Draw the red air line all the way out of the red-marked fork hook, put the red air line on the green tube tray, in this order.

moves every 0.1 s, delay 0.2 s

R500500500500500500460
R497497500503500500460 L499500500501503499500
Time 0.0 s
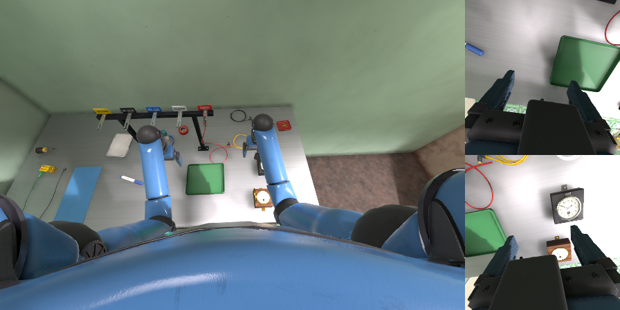C561 R529683352500600500600500505094e549646277 L429683339500600500600500505094e444648264

R492493502507501500460 L498500499503508499500
R485487502510501500500 L496501497504511498500
R478482502512500500500 L493503496504512498500
R473478503514499501500 L492503495504512499500
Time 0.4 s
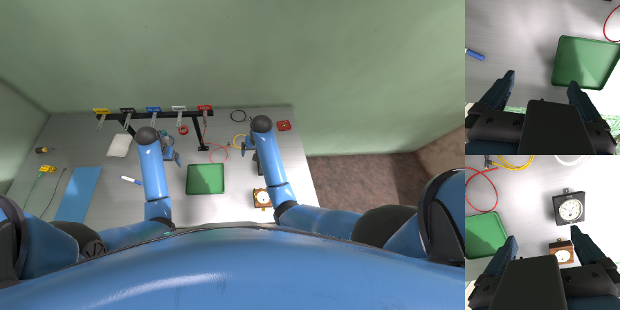C561 R527681353500600507600499504094e548646275 L428683339501600503600499496094e444648263

R472476503515499501500 L492503495504512499500
R471476503516500501500 L491504495504513498500
R471476503517500501500 L492503495504514498500
R472475503517500501465 L492503494504514499500
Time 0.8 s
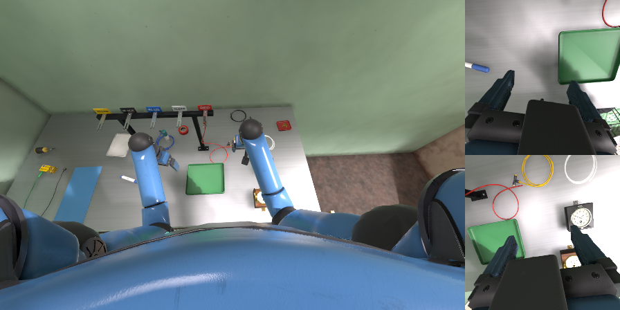C561 R515671354500596529600499504088e547647271 L425685337505600508597497477094e444649259

R472474503517500501500 L492504494504513499500
R471474503517500501500 L491504495504513499500
R471475503517500501500 L491503495504513499500
R472475503517499501500 L492503495504512500500
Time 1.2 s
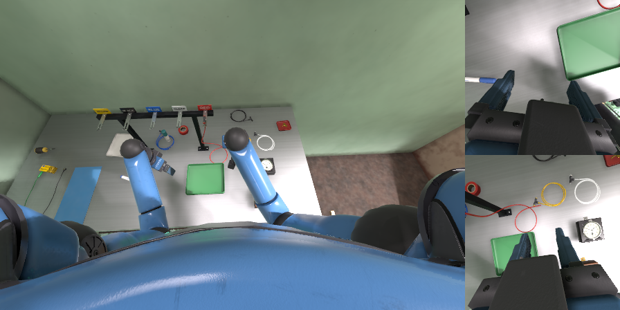C561 R502660355499585553600499504045e544648267 L421687335510599513590497457094e444649256

R472474503517499501500 L493503495504512500500
R472473502516500501500 L494502496504512499500
R472473502516500501500 L496502497505511499500
R472474502516499501500 L497501498504508499500
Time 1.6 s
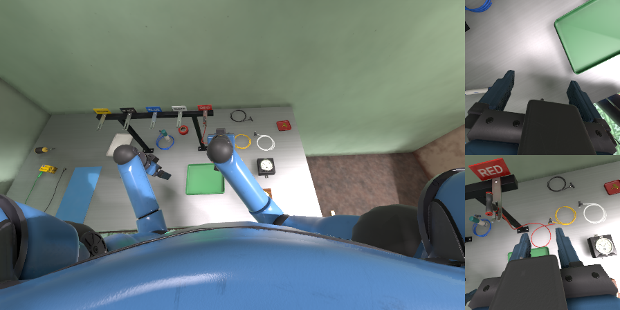C561 R490648357497569573600500504045e541648265 L418688333514598517580499440094e444650253

R472474501515499502500
R477478501513499501500
R484485501512500500500 L501500500
R491491501508501500500
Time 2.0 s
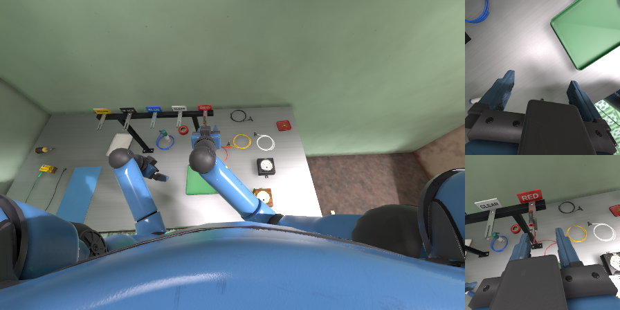C561 R477637357496550586600500505045e537647265 L417688332517597520574501433094e444650252

hold
hold
hold
hold
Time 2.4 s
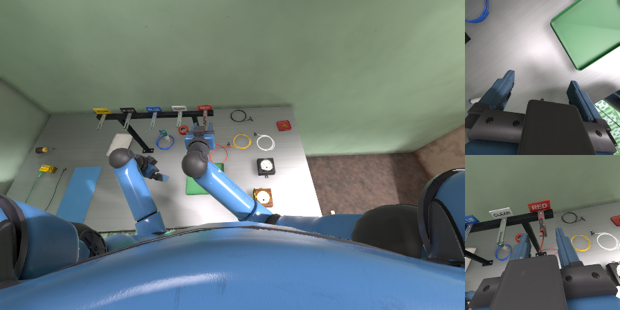C561 R474633358497542591600500504045e535646265 L417688332516597520574501433094e444650252

R500502504
R499504509
R499507516
R499510521
R498511523
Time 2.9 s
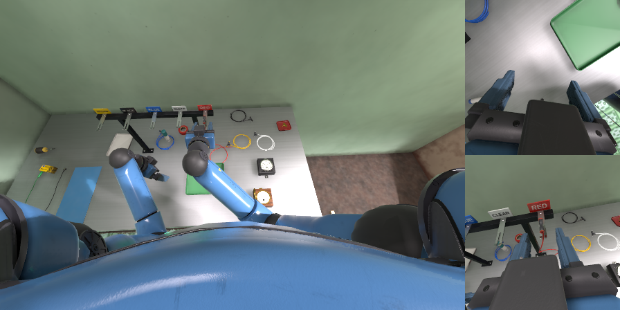C561 R474635360496542591600500504045e534646266 L417688332516597520574501433094e444650252

R498510522
R499508517
R499505510
R499501504
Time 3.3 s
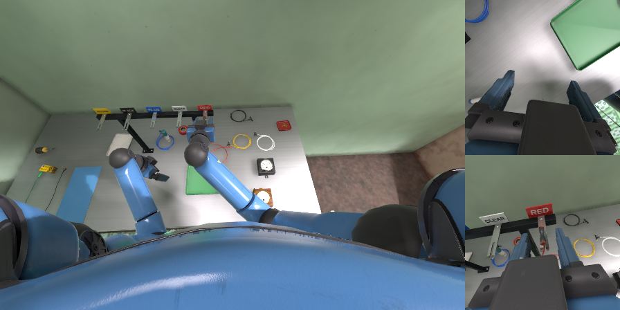C561 R473639369497542591600500504045e532645269 L417688332516597520574501433094e444650252

R500500501
hold
hold
R500500500499500500460
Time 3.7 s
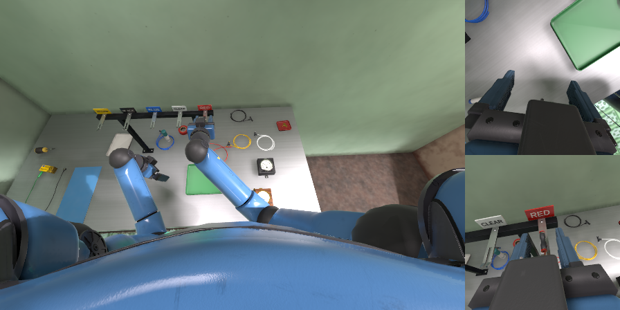C561 R473641372496542591600500504045e532645271 L417688332516597520574501433094e444650252

R500500500499500500460
R500499499500500500460
hold
hold
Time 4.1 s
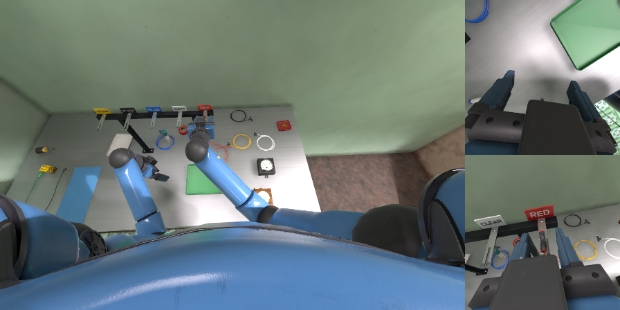C561 R473641372497543590600500504045e532644271 L417688332516597520574501433094e444650252

R500500500
R500500500500500500460
R500500500500500500471
hold
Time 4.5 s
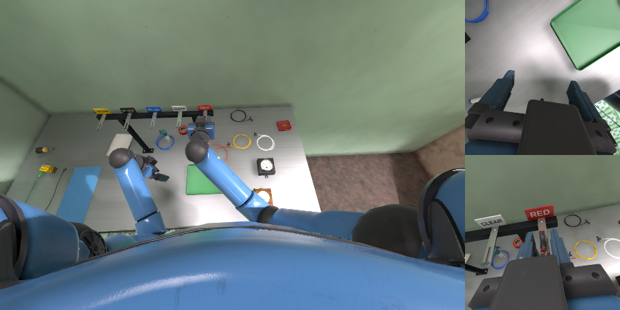C561 R473641372496542590600500504022e532645271 L417688332516597520574501433094e444650252

hold
R500499500
R500497500
R500494500
R500491496
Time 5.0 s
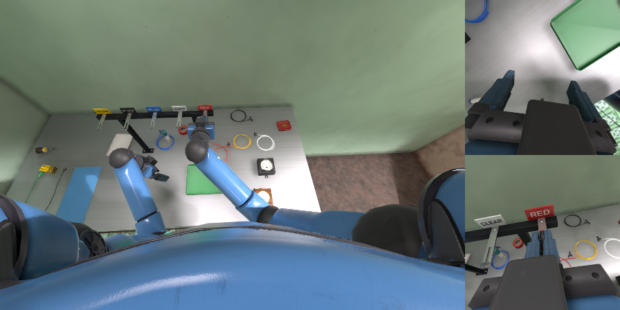C561 R473641372496542590600500504009e532644271 L417688332516597520574501433094e444650252

R501488490
R501490481499500500500
R501491474499499499500
R501485473499497499500
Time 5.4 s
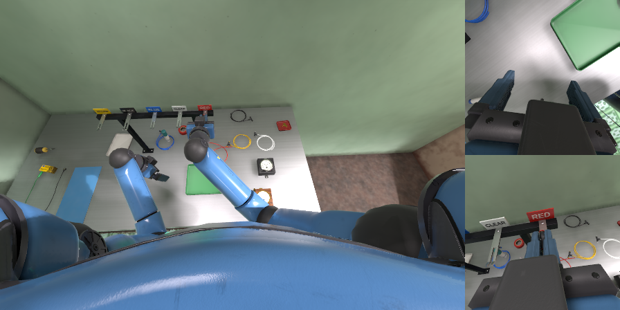C561 R473637370496543590600500504009e531644270 L417688332516597520574501433094e444650252

R502477476499497500500
R503467481501497500500
R503457485502496501500
R502453487502495501500
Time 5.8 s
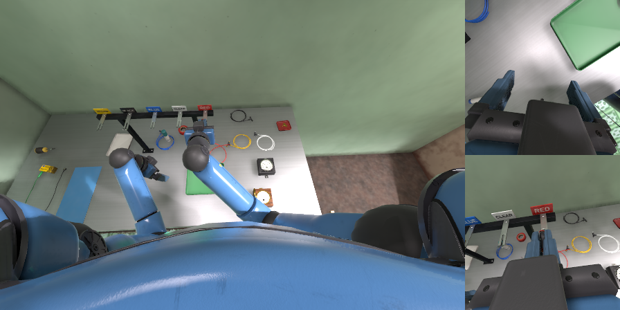C561 R473630359494544590600499508009e533646267 L417688332516597520574501433094e444650252

R503454487502494501500
R503453486502494502500
R503453485502494502500
R503454486502493502500
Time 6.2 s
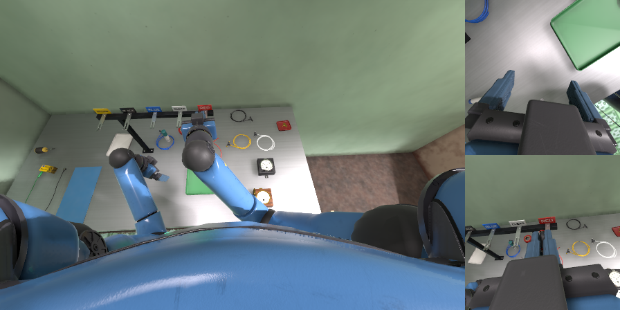C561 R475611352486541590599500515009e529644269 L417688332517597520574501433094e444650252

R503454486502493502500
R503454487503493502500
R503457488503493502500
R502467490501494500500
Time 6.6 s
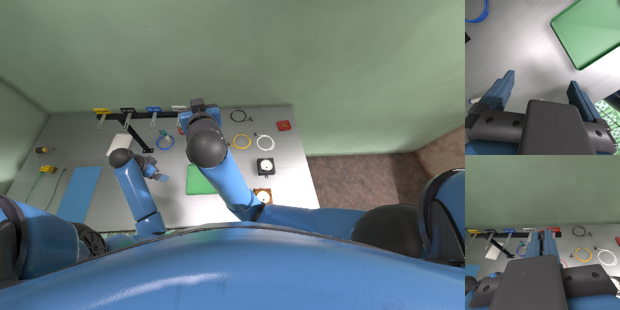C561 R476590346475538589597503526009e520639274 L417688332516597520574501433094e444650252

R500478493500494498500
R500489496
hold
R501500500500500500500
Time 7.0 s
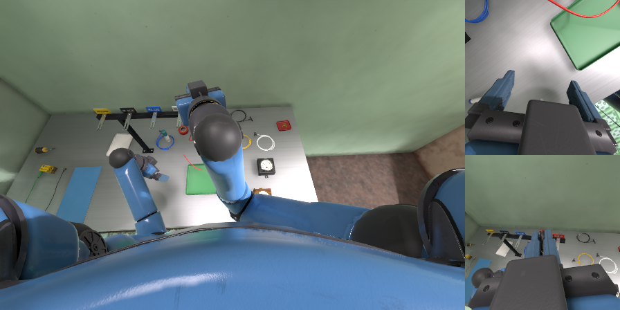C561 R477575341466536587593502535009e511632281 L417688332516597520574501433094e444650252

hold
hold
hold
hold
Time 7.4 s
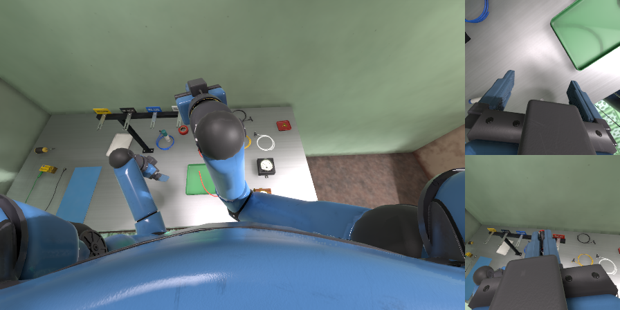C561 R477574341466536587593502536009e510632282 L417688332516597520574501433094e444650252

hold
hold
hold
hold
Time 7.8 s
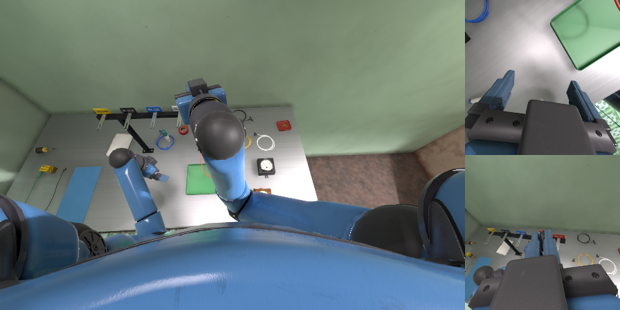C561 R477574341466536587593502536009e510632282 L417688332516597520574501433094e444650252

hold
hold
hold
hold
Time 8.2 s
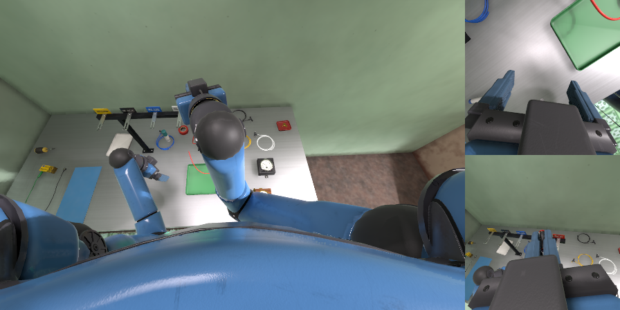C561 R477575341466536587593502536009e510632282 L417688332516597520574501433094e444650252

hold
hold
hold
hold
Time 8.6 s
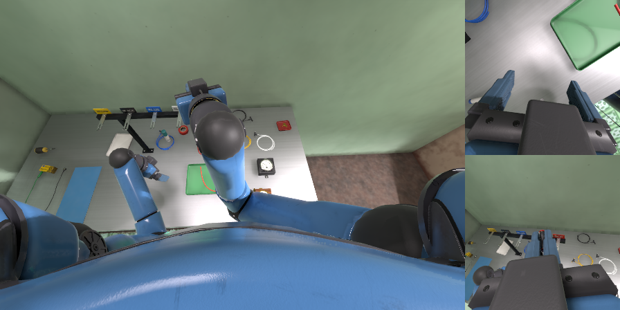C561 R477575341466536587593502536009e510632282 L417688332516597520574501433094e444650252

hold
hold
hold
hold
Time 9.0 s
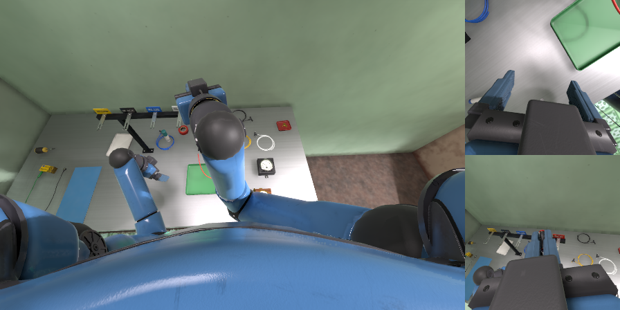C561 R477575341466536587593502536009e510632282 L417688332516597520574501433094e444650252

hold
hold
hold
hold
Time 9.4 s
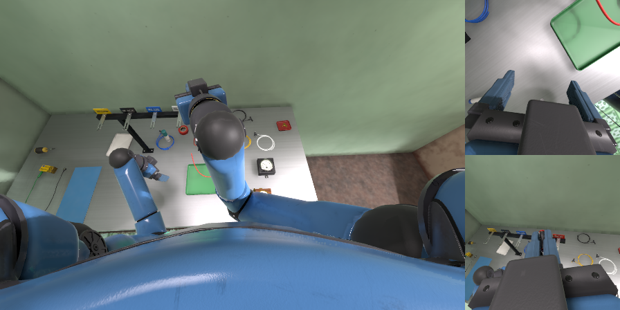C561 R477575341466536587593502536009e510632282 L417688332516597520574501433094e444650252

hold
hold
hold
hold
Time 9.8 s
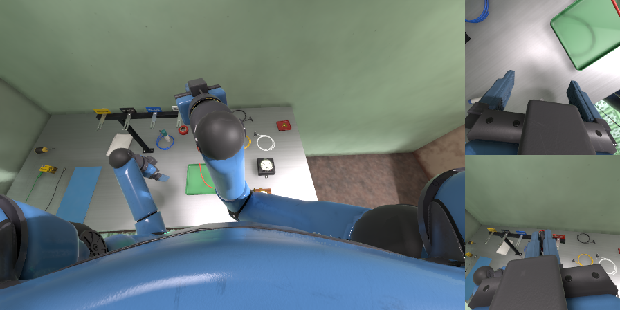C561 R477575341466536587593502536009e510632282 L417688332516597520574501433094e444650252

hold
hold
hold
hold
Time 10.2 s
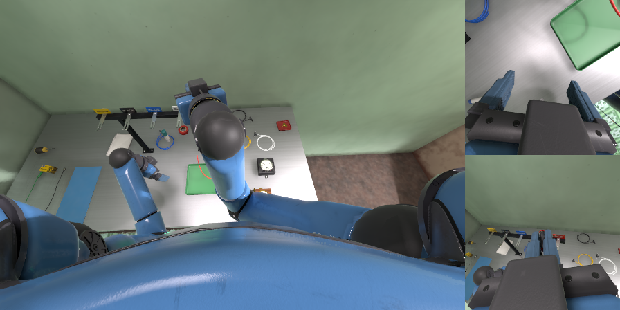C561 R477575341466536587593502536009e510632282 L417688332516597520574501433094e444650252

hold
hold
hold
hold
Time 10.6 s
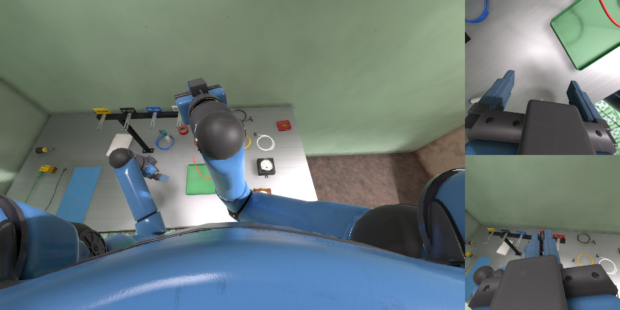C561 R477575341466536587593502536009e510632282 L417688332516597520574501433094e444650252

hold
hold
hold
hold
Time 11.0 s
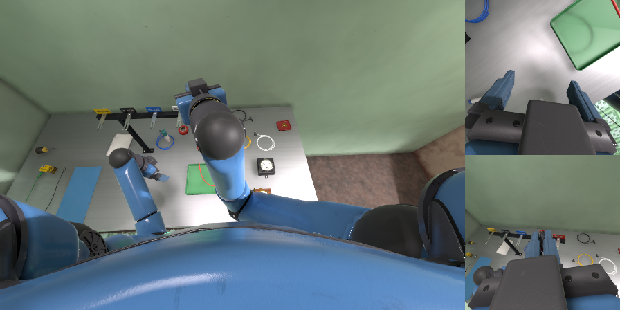C561 R477575341466536587593502536009e510632282 L417688332516597520574501433094e444650252

hold
hold
hold
hold
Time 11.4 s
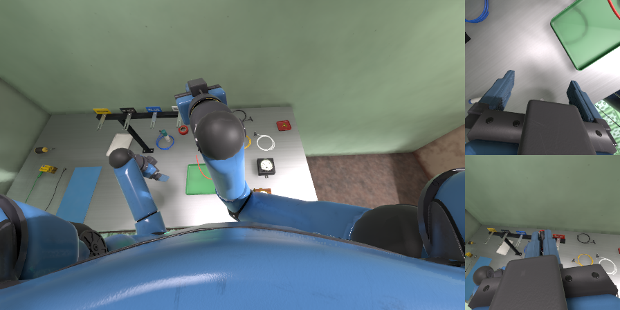C561 R477575341466536587593502536009e510632282 L417688332516597520574501433094e444650252

hold
hold
hold
hold
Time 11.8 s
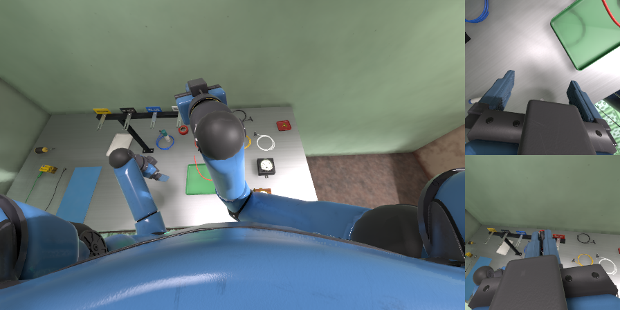C561 R477575341466536587593502536009e510632282 L417688332516597520574501433094e444650252

hold
hold
hold
hold
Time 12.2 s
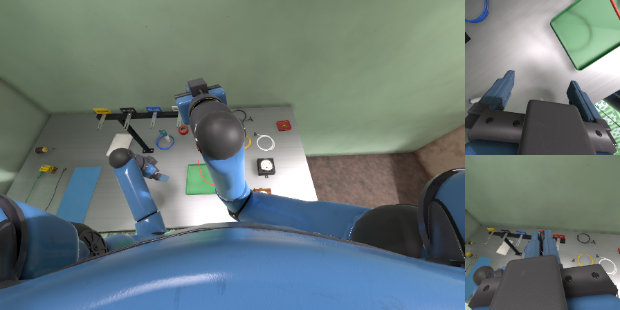C561 R477575341466536587593502536009e510632282 L417688332516597520574501433094e444650252

hold
hold
hold
hold
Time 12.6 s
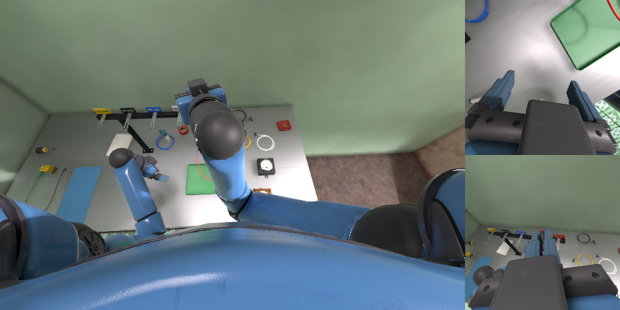C561 R477575341466536587593502536009e510632282 L417688332516597520574501433094e444650252

hold
hold
hold
hold
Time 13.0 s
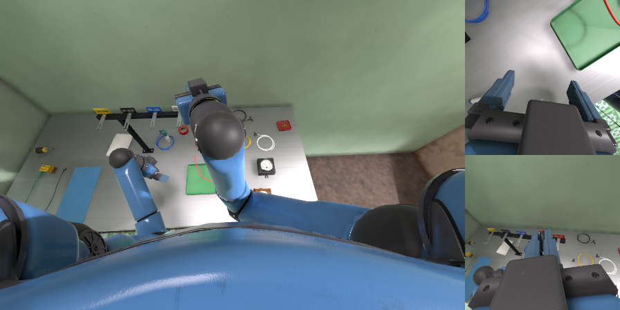C561 R477575341466536587593502536009e510632282 L417688332516597520574501433094e444650252

hold
hold
hold
hold
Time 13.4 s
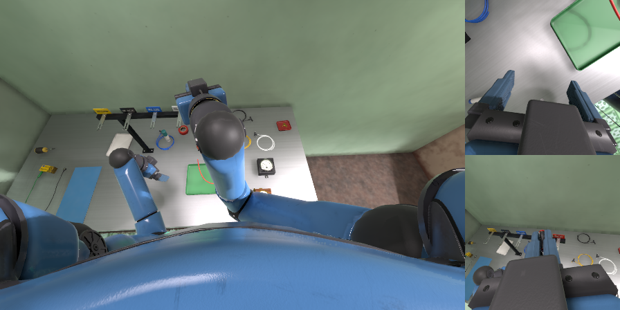C561 R477575341466536587593502536009e510632282 L417688332516597520574501433094e444650252

hold
hold
hold
R498507502501499501500
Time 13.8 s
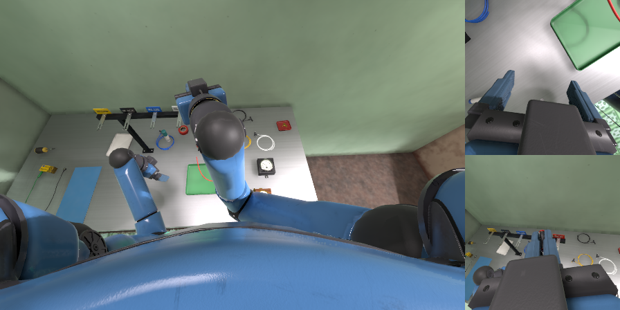C561 R477575341466536587593502536009e510632282 L417688332516597520574501433094e444650252

R496516504502498501500
R495527504501497500500
R494537504499496498500
R493542503498494497500
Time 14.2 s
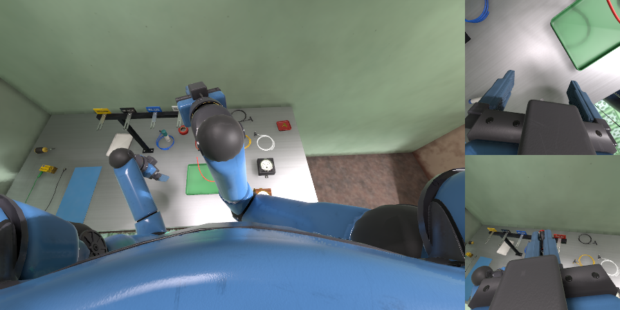C561 R476578342464535587593502538009e514635279 L417688332517597520574501433094e445650252

R492543501497493497500
R492544498497492498500
R492544496497490498500
R493542491496489498500
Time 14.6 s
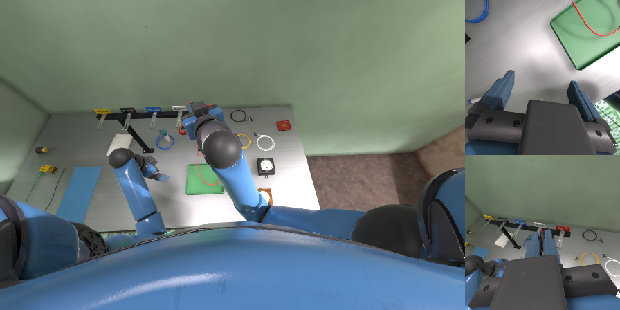C561 R473596343459539583589500545009e528643272 L417688332516597520574501433094e444650252

R493541487496487498500
R492540482496486497500
R493539480495485497500
R497539480495485497500
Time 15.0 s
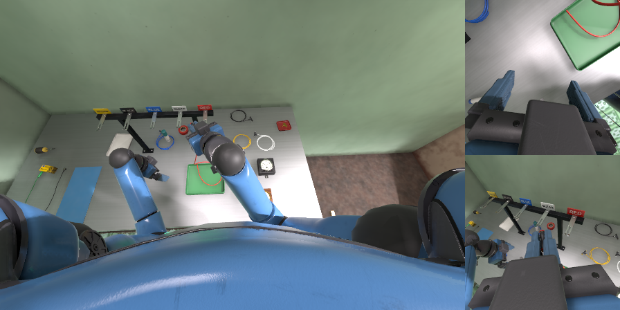C561 R469615340447544572580500559009e542648263 L417688332517597520574501433094e444650252

R502538483495486496500
R509538489496488494500
R514538495497490493500
R518537502498491493500
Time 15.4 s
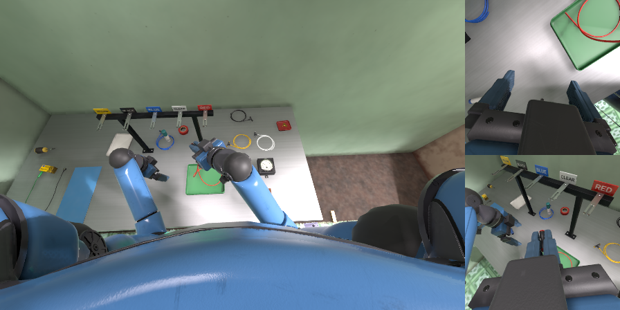C561 R468632332435552556566501576009e552650254 L417688332517597520574501433094e444650252

R519535509499492492500
R518532517501494492500
R515530522502494492500
R510529526503493492500
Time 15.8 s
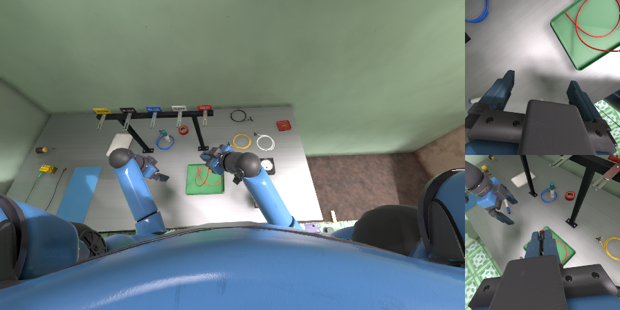C561 R475649332434561544554497584009e556650249 L417688332516597520574501433094e444650252

R505529528504493492500
R499530526503492491500
R493531522503490490500
R488532518502489490500
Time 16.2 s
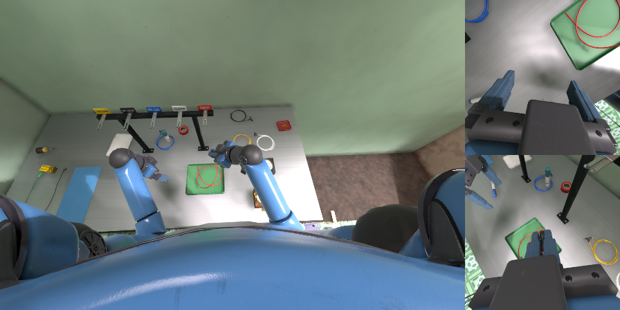C561 R480662343437567540543487589009e554650254 L417688332516597520574501433094e444650252

R485534514502489490500
R483533509502488489500
R482532505502488489500
R481530503502488489500
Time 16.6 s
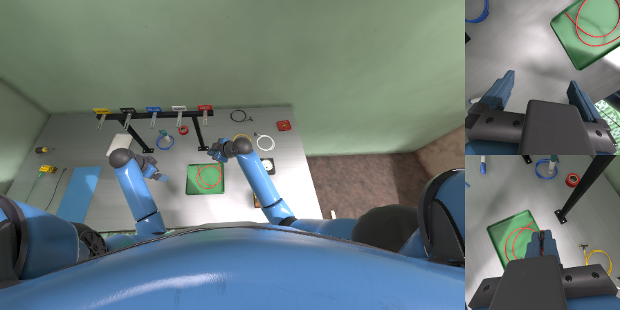C561 R475677352442575533525479594009e548649264 L417688332516597520574501433094e444650252

R480528500502487488500
R480526497502488488500
R481525495502488489500
R481524494501488489500
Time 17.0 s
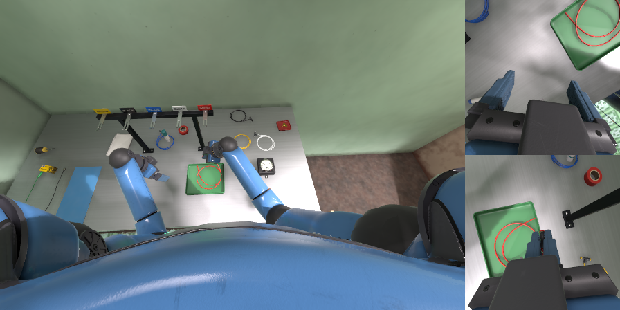C561 R465693353452585523499473596009e538645275 L417688332516597520574501433094e444650252

R482524492501489488500
R483524490501490488500
R485524488501490489500
R487523487500490489500
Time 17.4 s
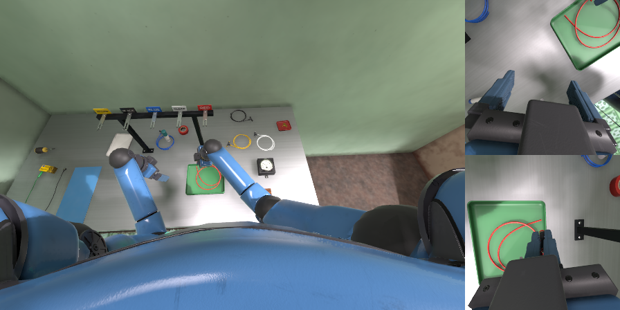C561 R458703351462591518480473594009e531642279 L417688332516597520574501433094e444650252

R490522485500491489500
R493520484500491490500
R495519484499492490500
R497514487499493491500
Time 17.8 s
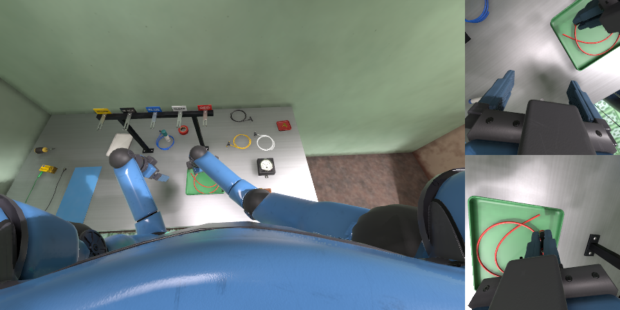C561 R452715344478597514460478589009e520636284 L417688332516597520574501433094e444650252

R499509491499494492500
R500505495499497495500
R500501499500499498500
R500499500
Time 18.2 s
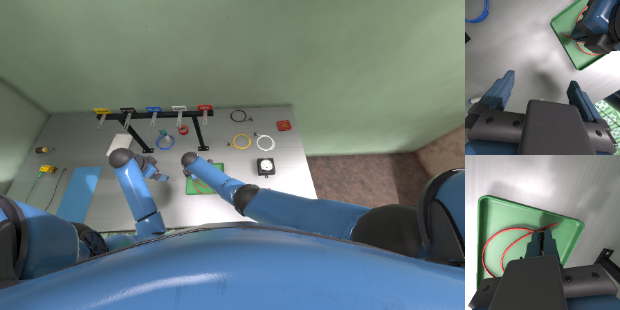C561 R450720339489599511449485585009e514632286 L417688332516597520574501433094e444650252

R500499500
R500499500500500500536
hold
hold
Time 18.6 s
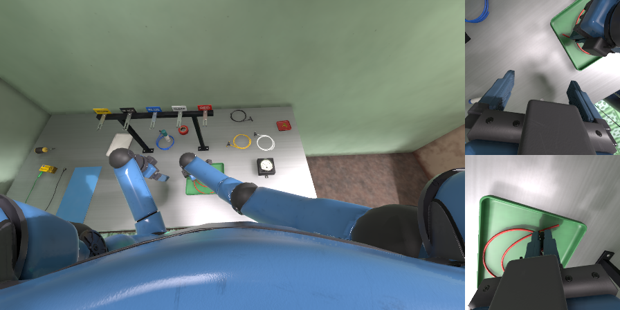C561 R450720339491599511448486584009e513631286 L417688332516597520574501433094e444650252

hold
hold
hold
hold
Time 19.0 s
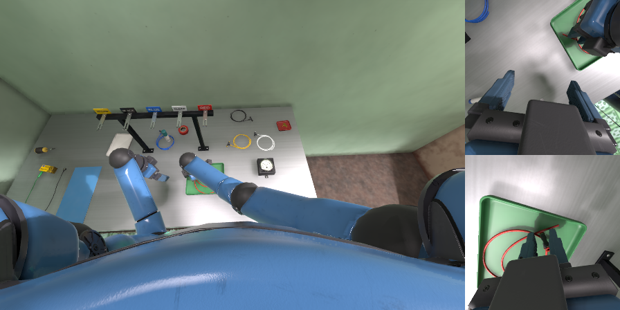C561 R450720339491599511448486584032e513631286 L417688332516597520574501433094e444650252

hold
hold
R500495499501500502500
R501488498502500503500
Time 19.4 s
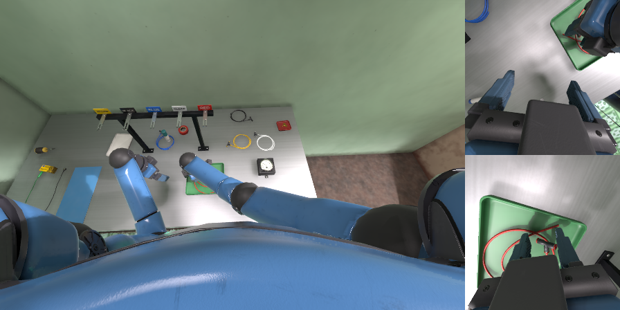C561 R450720339491599511448486584045e513631286 L417688332516597520574501433094e444650252

R503480498501501503500
R506474498500502503500
R516472499500503502500
R526473499499505501500
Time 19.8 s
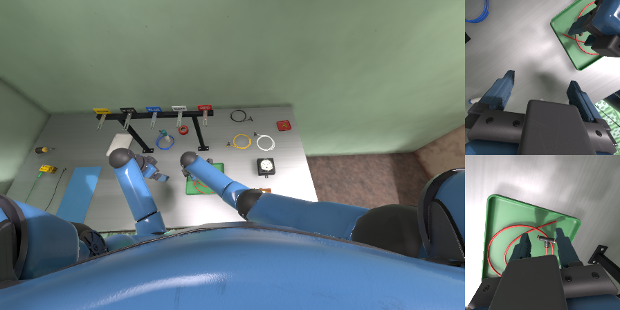C561 R451713339487598512449482584045e518636282 L417688332517597520574501433094e444650252

R534474500499507501500
R539475502499508501500
R542475502499508501500
R542475502499509502500
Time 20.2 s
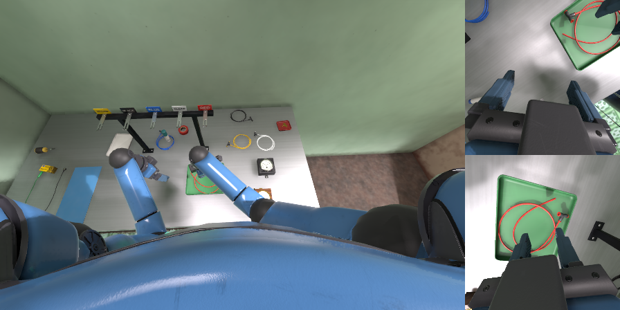C561 R463701338485598513457482589045e528642276 L417688332517597520574501433094e444650252

R539476502500509502500
R536478502501509502500
R531480500501508503500
R524483499500506503500
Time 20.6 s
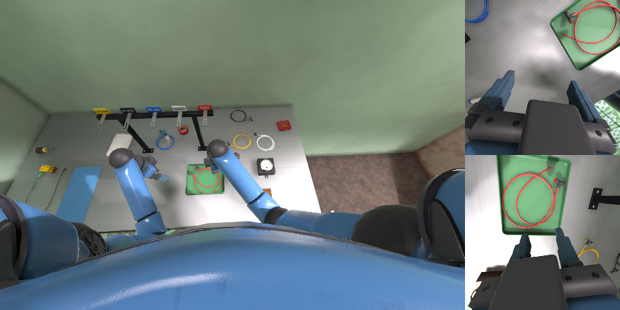C561 R481690339484598515470481593045e539646270 L417688332517597520574501433094e444650252

R514491499
R505498500500501500500
R500500500
hold
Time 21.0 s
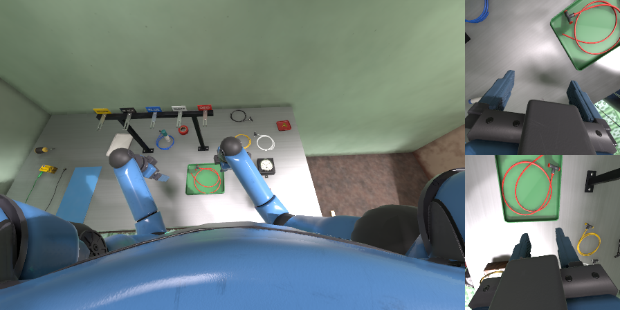C561 R490685339481597517478479595045e545648266 L417688332516597520574501433094e444650252

hold
hold
hold
hold
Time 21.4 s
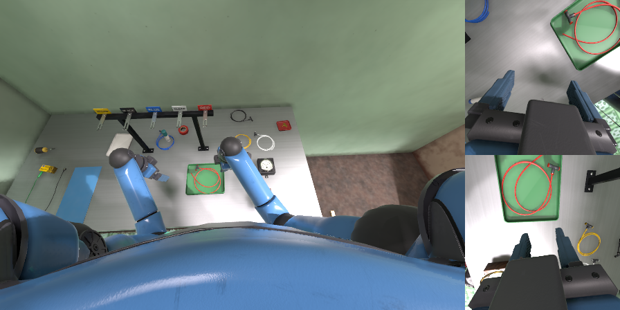C561 R490685339482597517478479595045e545648266 L417688332516597520574501433094e444650252

hold
hold
hold
hold
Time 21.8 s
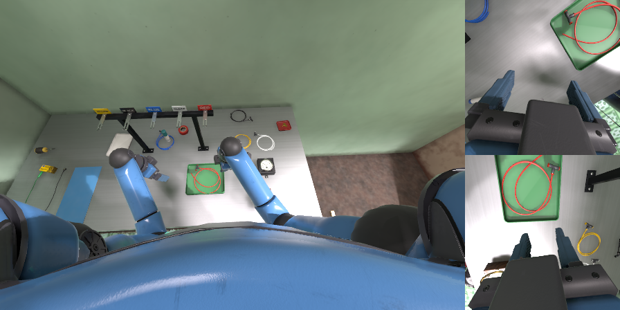C561 R490685339482597517478479595045e545648266 L417688332516597520574501433094e444650252

hold
hold
hold
hold
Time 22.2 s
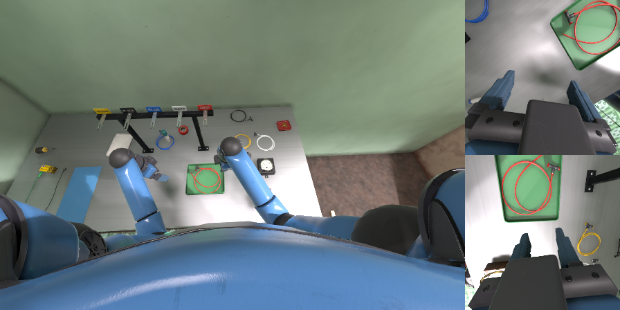C561 R490685339482597517478479595045e545648266 L417688332516597520574501433094e444650252

hold
hold
hold
hold
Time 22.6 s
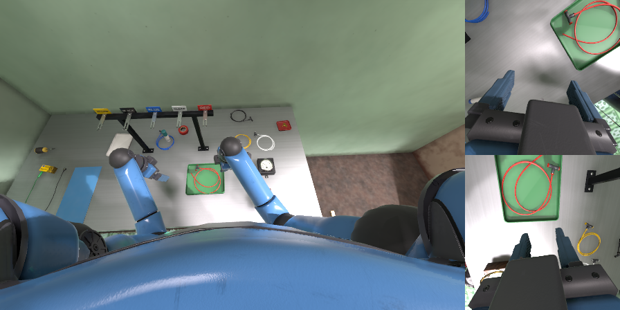C561 R490685339482597517478479595045e545648266 L417688332516597520574501433094e444650252

hold
hold
hold
hold
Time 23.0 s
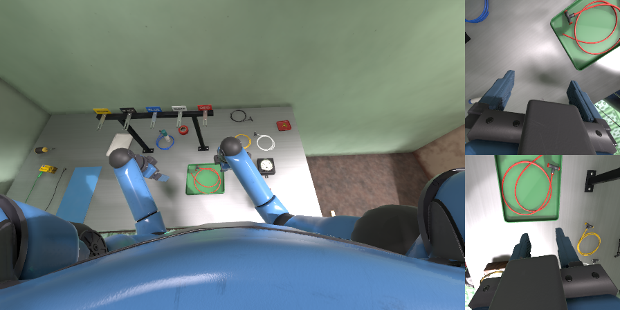C561 R490685339482597517478479595045e545648266 L417688332516597520574501433094e444650252

done
